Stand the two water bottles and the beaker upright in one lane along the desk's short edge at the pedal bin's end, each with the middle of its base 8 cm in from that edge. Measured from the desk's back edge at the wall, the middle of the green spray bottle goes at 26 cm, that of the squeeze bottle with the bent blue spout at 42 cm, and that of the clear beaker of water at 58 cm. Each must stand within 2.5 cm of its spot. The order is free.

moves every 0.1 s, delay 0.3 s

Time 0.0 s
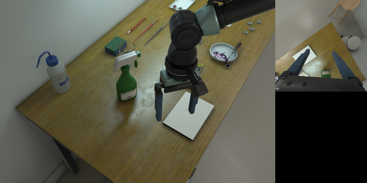C553 R523639337502599485403498475080e590545357

hold
R496499506500501500500
R491498515499503500500
R486497522497507499500
R484497525496513499500
R483497526495516499500
R485497525495517499500
R486497524495517500500
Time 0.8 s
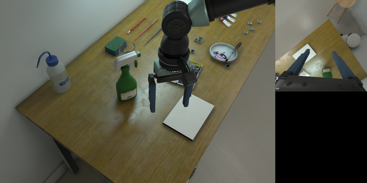C553 R519638344502598482402498483080e587545357

R486498523494518501496
R487498523494518501500
R487497524495517501497
R488497525495517501500
R489498525495518502497
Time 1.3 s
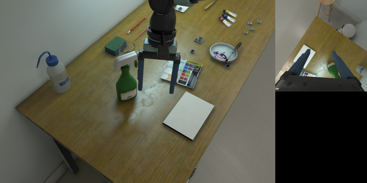C553 R510637357494596472401499516076e580544355

R490498526495518502500
R490498526495517502497
R490499526495517503500
R491499527496517503497
R492499528496518503500
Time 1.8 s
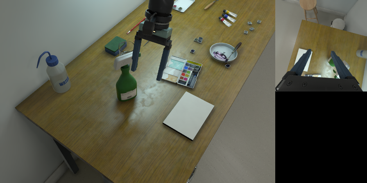C553 R504635371481592467412499548067e574543355

R493499528496518504500
R493500528496517505500
R493501528496517505500
R492502528497517504500
R492504529497517504497
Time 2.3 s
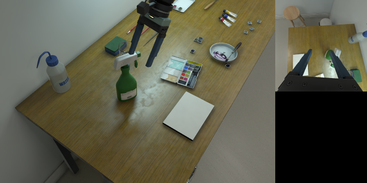C553 R499635386464588468433500574064e567545355

R492508526498513503497
R492512519499508502500
R493511511e495514503
R497505505500501501500e500509502
hold
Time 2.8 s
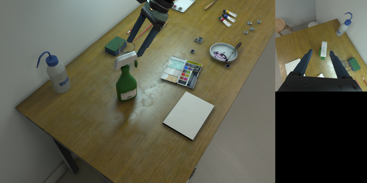C553 R495637400450583475456500590061e559549357

hold
R500501499
R495508497500501500500
R490515495
R487520494
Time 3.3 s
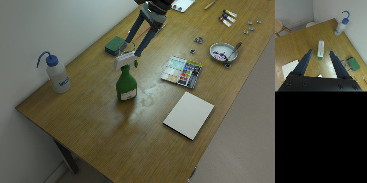C553 R494639402449582476458500591061e558553358

R487522494
R488520495
R490516496
R492513496
R494509497
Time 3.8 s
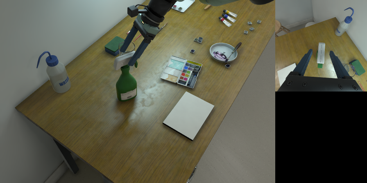C553 R488649399448582476458500591061e555556360

R497505499
hold
hold
R500500500500500500460
R500500500500500500460
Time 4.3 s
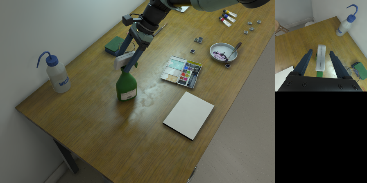C553 R485654398448582477459500591061e553560361

R500500500500500500460
R500500500500500500460
R500500500500500500471
hold
hold
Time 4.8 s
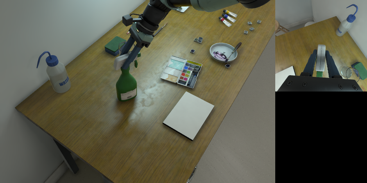C553 R485654398448582476459500591024e553560361

hold
R500494500
R500487500e503492496
R499480499e504489495
R500477500
R501479500
R500483500
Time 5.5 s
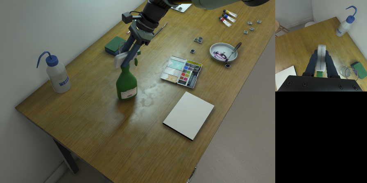C553 R485651398449583477459500591024e553558361

R500490500
R500496500500500500500
hold
hold
R492499494
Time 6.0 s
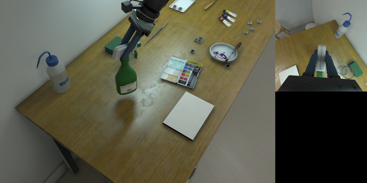C553 R485643398449583477459500591024e554552359

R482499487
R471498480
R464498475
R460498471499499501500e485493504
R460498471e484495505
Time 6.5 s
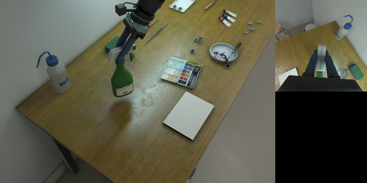C553 R479643394449583477459500591024e552551359

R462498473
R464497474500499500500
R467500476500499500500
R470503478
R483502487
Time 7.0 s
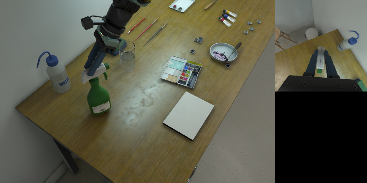C553 R458643379449583476458500591012e543546361

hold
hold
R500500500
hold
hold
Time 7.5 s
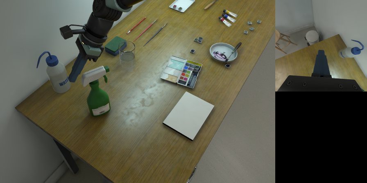C553 R448643371449583476457500590000e536545364

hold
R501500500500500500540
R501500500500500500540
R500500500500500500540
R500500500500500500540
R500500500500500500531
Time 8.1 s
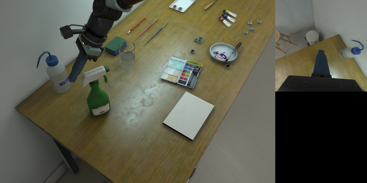C553 R448643372449583476457500590002e536545364

hold
hold
hold
R503503502
R509508507
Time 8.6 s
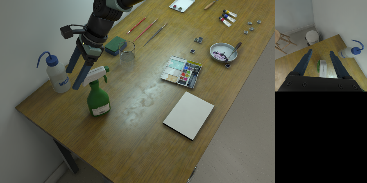C553 R448643372449583476457500590062e536545364

R514513511
R517516513500499500500
R517516512
R514515512
R511512509
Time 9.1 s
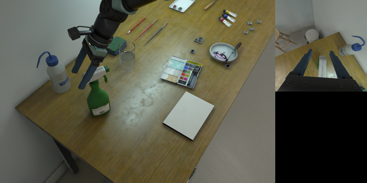C553 R452647375449583476457500590062e538548364

R509508506
R506505504
hold
R500501501
R500500501500500500460
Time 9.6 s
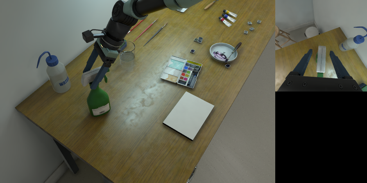C553 R459654380449583475456500590062e541554364

R500500500500500500460
R500500500500499500460
R500500500500499500460
R500500500500500500470
hold
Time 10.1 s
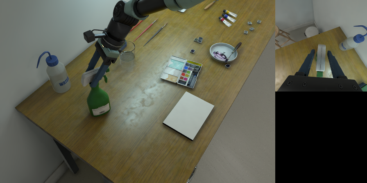C553 R459654380449582475456500590038e541555364

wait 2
R500494500
R500487500
R499480500
R500477500
R500478500
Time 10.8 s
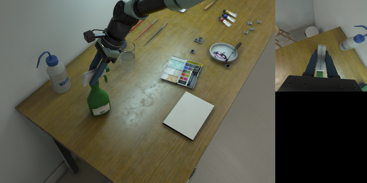C553 R459654380450583475456500590024e541555364

R500483500
R500491500
hold
hold
R492498494
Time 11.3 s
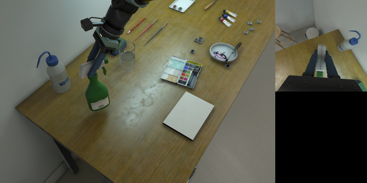C553 R459644380450583475456500590024e542547362

R482498487
R474498481
R472499479
R472499478
R475500481
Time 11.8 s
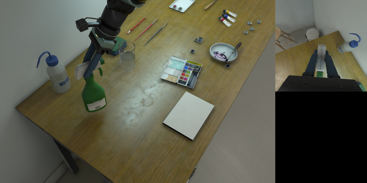C553 R455643377450583475456500590024e540546362

R479504484
R482508486
R488512490e493517508
R493514495e499522506
R498514498
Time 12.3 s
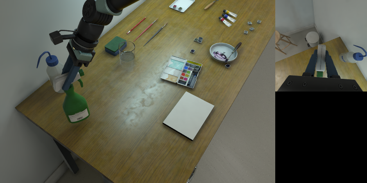C553 R441645367449583475456500590024e531546367

R500511500
R501508500
R501507500500500500528
R501504500
hold
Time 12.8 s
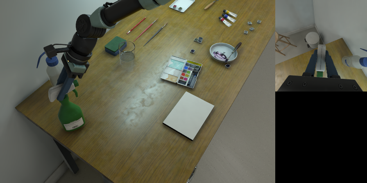C553 R437653363449582475456500590024e529555371

hold
hold
hold
hold
R503495502
R507488504
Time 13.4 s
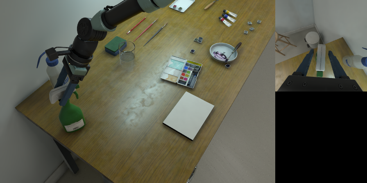C553 R437654363449582475456500590052e529556372

R511481505
R514477506
R515477507
R512481506
R507489503
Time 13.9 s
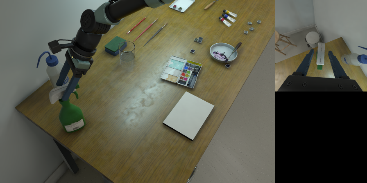C553 R441648365449582475456500590052e532553369

R502497501
hold
hold
R505493505500501500505
R512484511500502500514
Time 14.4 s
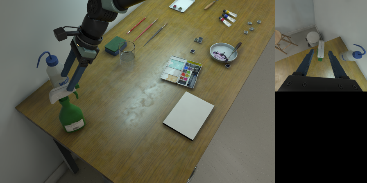C553 R445642367449582475456500590052e537547364

R516479521500504500500
R517479533500506501509
R513485543499508501500
R507493549499509501505
R499503552500509501500
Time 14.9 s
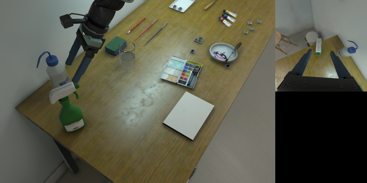C553 R450635374448582477460500592073e540543362

R492510550500509501500
R484515547500509501500
R478519542500509501500
R471520534500509501500
R466520525500508501500
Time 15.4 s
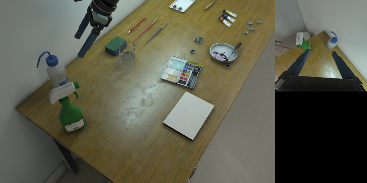C553 R450634401443581486476500597080e536545364

R468515513500505501500
R475509503500502501500
R487503499
R496500499
hold
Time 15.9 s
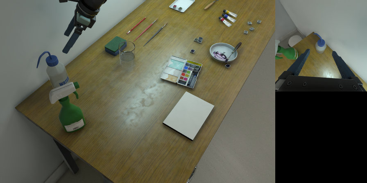C553 R434644415440580493488500599080e521553377

hold
R500501499
R500505499e502507499
R500513500e502514499
R500520500e500520500
R500525500e500523500
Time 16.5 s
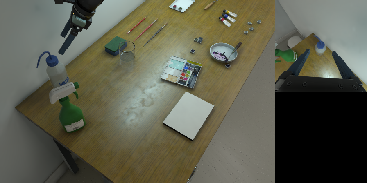C553 R432645414440580493489500599080e520554379

R500525500e500524500
R500524500e501523500
R500520500e501520499
R500513500e501515498
hold
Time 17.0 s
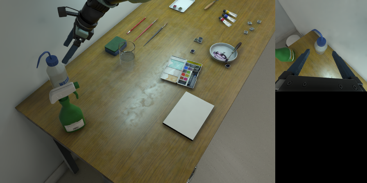C553 R432657414440580493489500599080e520565379

hold
hold
hold
hold
R495508500
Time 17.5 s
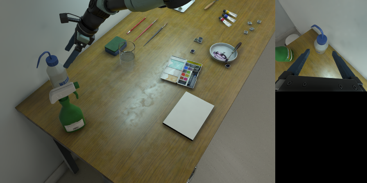C553 R432661414440580493489500599080e520571379

R488517499
R482525498
R479528497
R480527498
R482524498
R484520499
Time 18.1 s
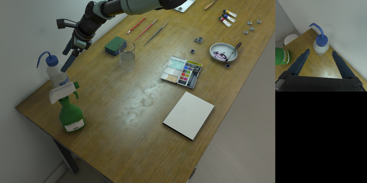C553 R427668414440580493489500599080e517575384

R487517499
R490513499
R493509499
R496504499
hold
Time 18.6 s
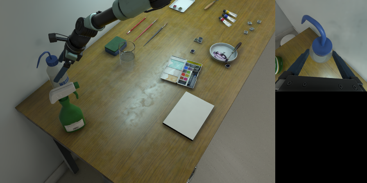C553 R418681413440580493489500599080e512583398

hold
R500500500500500500480
hold
hold
hold
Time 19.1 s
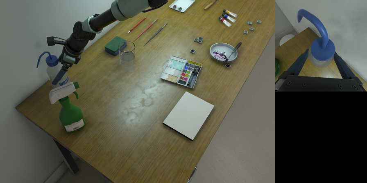C553 R416683412440580493489500599080e511585402

hold
R500499501500500500494
hold
hold
hold
hold
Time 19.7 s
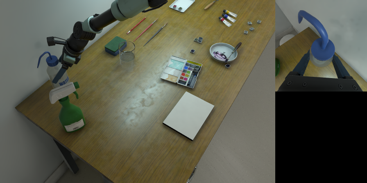C553 R416683412440580493489500599063e511585402

hold
R500498499
hold
hold
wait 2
R500493500
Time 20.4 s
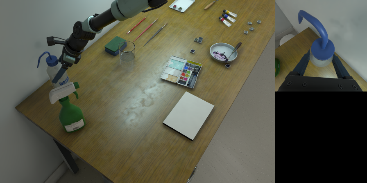C553 R416683412440580493489500599063e511585402

R500487500
R500481500
R500478500
R501480500
R501484500
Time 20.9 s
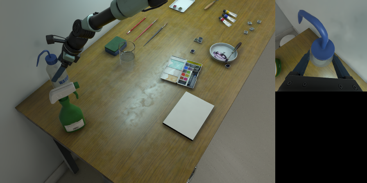C553 R416681412440580493489500599063e511583400

R500491500
R500497500
hold
hold
hold
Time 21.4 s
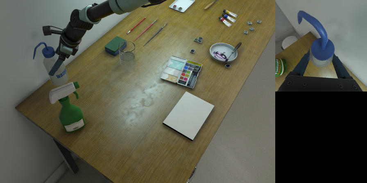C553 R416672412440580493489500599063e511578394

hold
R500500500
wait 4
R502499500
R510499498
R521499495
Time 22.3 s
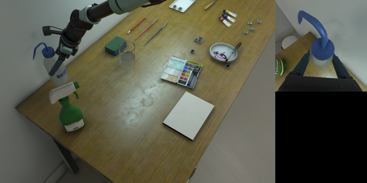C553 R416672412440580493489500599063e511578394

R535499492500498500500
R545499489500495500500
R549499487500493500500
R551499485500492500500
R551500482500491500500
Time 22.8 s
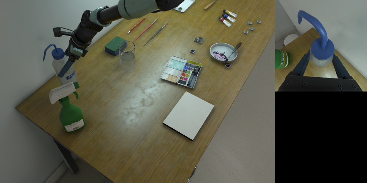C553 R427672410440580491487501599063e517577386

R550500478501491500500
R548500473500492500500
R545500469500492500500
R540500464500491499500
R533500458500491499500
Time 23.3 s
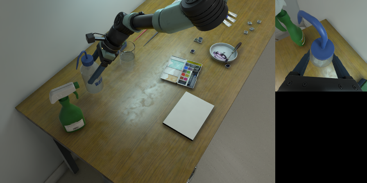C553 R455672400442579483471500596063e536580370

R522500452500491500500
R512500450500492500500
R504499450499492500500
R498499453499492500500e505493496
R495499457500493500500e501496498
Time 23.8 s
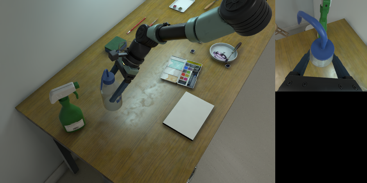C553 R472672377445580474456499590063e555576361

R495499461500494500500
R496499464500495500500
R496501467500495500500
R497505472
R497509477500498500500e499510503
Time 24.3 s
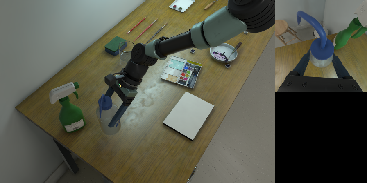C553 R471673353450580467445500583063e558572359

R499513484e503517504
R500515490e501517505
R500514496
R500512500
R500509501
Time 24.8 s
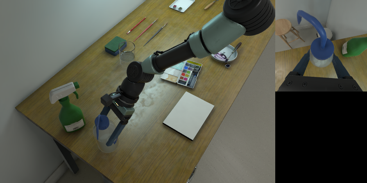C553 R470678340451580465441500581063e556575360

R500506499500500500517
R500503500
hold
hold
hold
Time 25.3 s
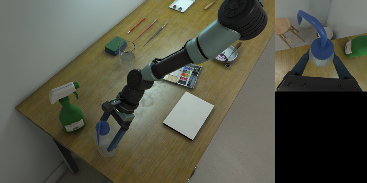C553 R470683340451580465441500581075e555580362

hold
hold
hold
hold
hold
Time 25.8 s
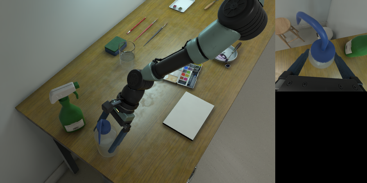C553 R470683340451580465441500581080e555580362

hold
hold
hold
hold
hold
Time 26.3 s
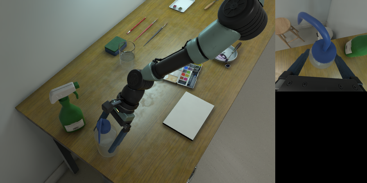C553 R470683340451580465441500581080e555580362

R504495502
R508488505
R513479509
R516473512
R519468515
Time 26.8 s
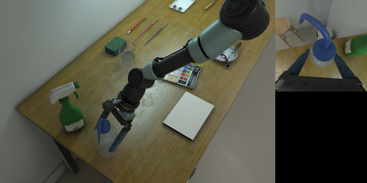C553 R471682341451580465441500581080e556580362

R519466519
R512471529500502500500
R504479540500506500500
R499487549500510499500e499496499
R498492554501513498500e494499500
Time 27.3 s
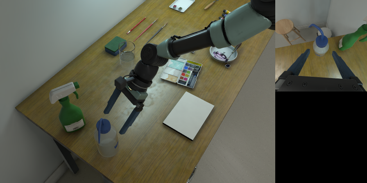C553 R480666349451580465441500581080e567569356

R499495557501515499500
R501498557500516499500
R503500557501516499500
R506501557501515499500
R509501556500515499500e486509504
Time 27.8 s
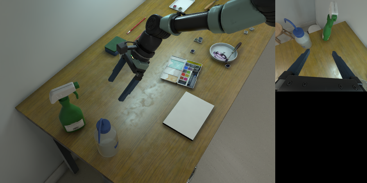C553 R480660377446581477461500592080e566566356

R512502555500515498500e486511505
R514504555501515498500e485512506
R516505554501515499500e483513508
R519506553500515499500e482516510
R520508552500514498500e482519512
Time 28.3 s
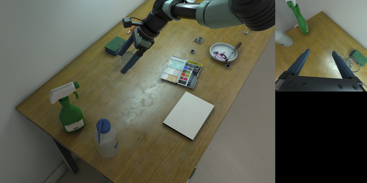C553 R484660408443582493489500599080e558571358

R519511551500513498500e481523516
R516515547500511499500e481525518
R510518534500507500500e487524517
R504518521500503500500e493520514
R501511510
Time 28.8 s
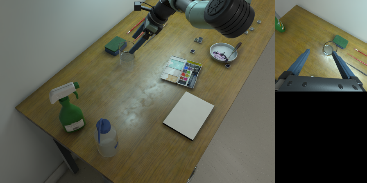C553 R494665437446584508515500599080e548581364

hold
R500500500
hold
R499501500
R495507501
R490514503
R486522504
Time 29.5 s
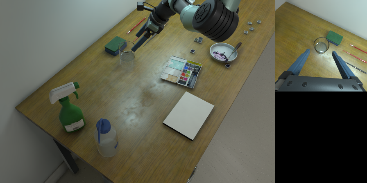C553 R496671445446584510520500598080e544589370

R484526504
R484525504e496513512
R485522503e497511511
R488518502e497508509
R490515502e497507508
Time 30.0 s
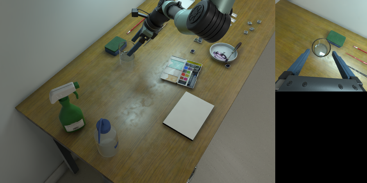C553 R490680447446584510520500598080e541593375

R493512502e497506506
R495509501e498504504
R497504500e500502502
R499501501
hold
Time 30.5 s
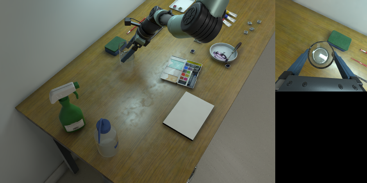C553 R484690448446584510520500598080e539598380

R500500500500501500485
hold
hold
hold
hold
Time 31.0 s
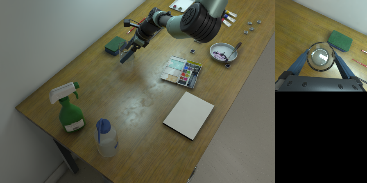C553 R483691448446584511520500598077e539599381

R501500500500500500494
hold
R500500500
hold
R500499500
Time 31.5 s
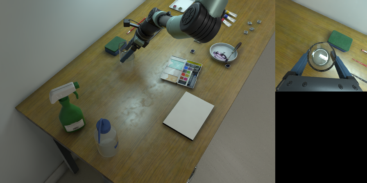C553 R483691448446584511520500598069e539599381

R500494500
R500488500
R499482500
R500479500
R500480500
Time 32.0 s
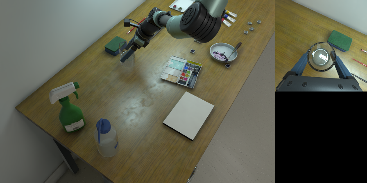C553 R483690448446584511520500598069e539598380

R500485500
R500492499
R500497500
hold
hold
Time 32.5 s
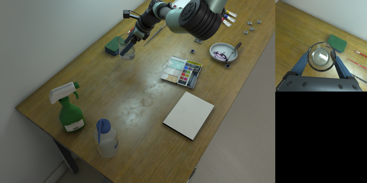C553 R483681448446584511520500598069e537593377

R501500491500499500500e507498494
R503500480e512494488
R504499469501497500500e516488482
R505499460500494500500e520486480
R506500451500491500500e525486480
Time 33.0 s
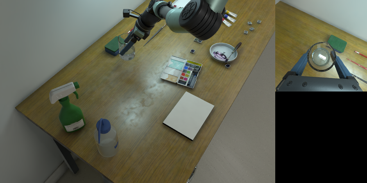C553 R483680447446584510520500598069e538593376

R506500446500487500500e529487481
R507500444500485500500e530488484
R507499444499484500500e529489486
R507500444500484500500e528489488
R507500444500484500500e526488490
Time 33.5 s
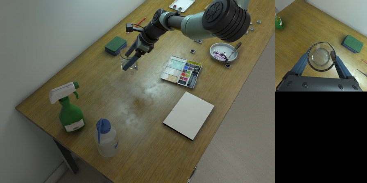C553 R486680424445584504506500600069e551586366

R507499444499484500500e524489492
R507499444499485500500e521490494
R508500444500485500500e519490495
R508500445500484500500e516490496
R508499444500484500500e513491497
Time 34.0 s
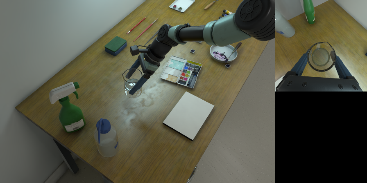C553 R490680393447584487476500597069e566579360

R508499445500484500500e510491497
R508499445500484500500e507493498
R508500447499485500500e504496499
R508500449499486500500e503496499
R507499453500487500500e501497499
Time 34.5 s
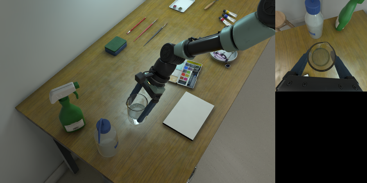C553 R495680362453584472448500586069e574574358

R507498456500488500500e503501500
R506499459500489500500e502504501
R506501463500491500500e499504501
R505501467499493500500e498504501
R504505472499495500500e499509503
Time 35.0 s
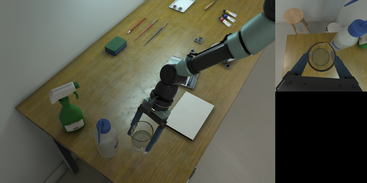C553 R499680335462584461428500569069e576573357

R503509477500497500500e496511503
R503513483e498515505
R502515490500499500500e500519507
R501514496
R501512499
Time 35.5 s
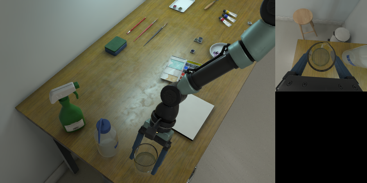C553 R502683318467584456420500560069e575576358

R500509500
R500507501
R500503500
hold
hold
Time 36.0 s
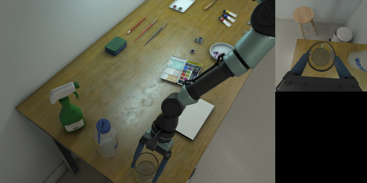C553 R502690315468584456419500559069e573584361

R500501500500500500511
hold
hold
hold
R501497502
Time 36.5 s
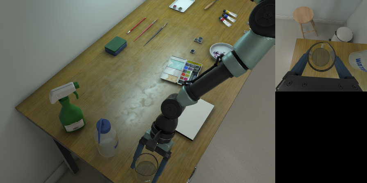C553 R502691315468584456419500559070e573584362

R503492504
R506486507
R508479511
R511472514
R513466517
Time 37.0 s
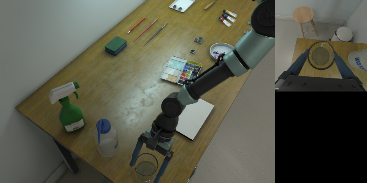C553 R503690316468584456419500559080e574583361

R514463519
R514461518e526473498
R512465515e521475499
R509473512e516480500
R505483508
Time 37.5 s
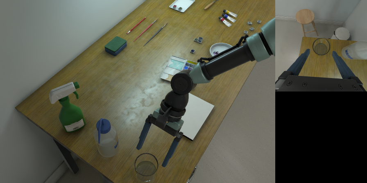C553 R509673324467583455419500559080e587572359

hold
R500499500
hold
hold
hold
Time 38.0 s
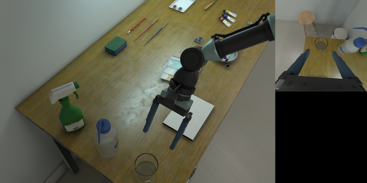C553 R513661330468583456419500559080e595563359

hold
hold
hold
hold
hold
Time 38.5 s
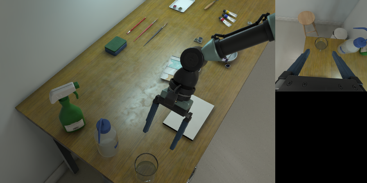C553 R513661330468584456419500559080e595563359

hold
hold
hold
hold
hold
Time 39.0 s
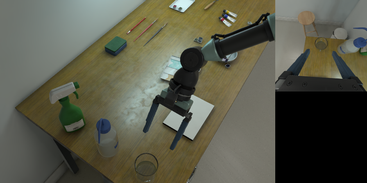C553 R513661330468584456419500559080e595563359

hold
hold
hold
hold
hold
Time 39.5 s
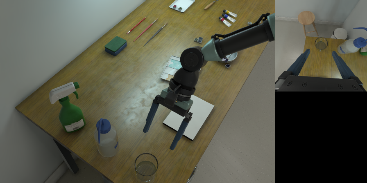C553 R513661330468584456419500559080e595563359

done
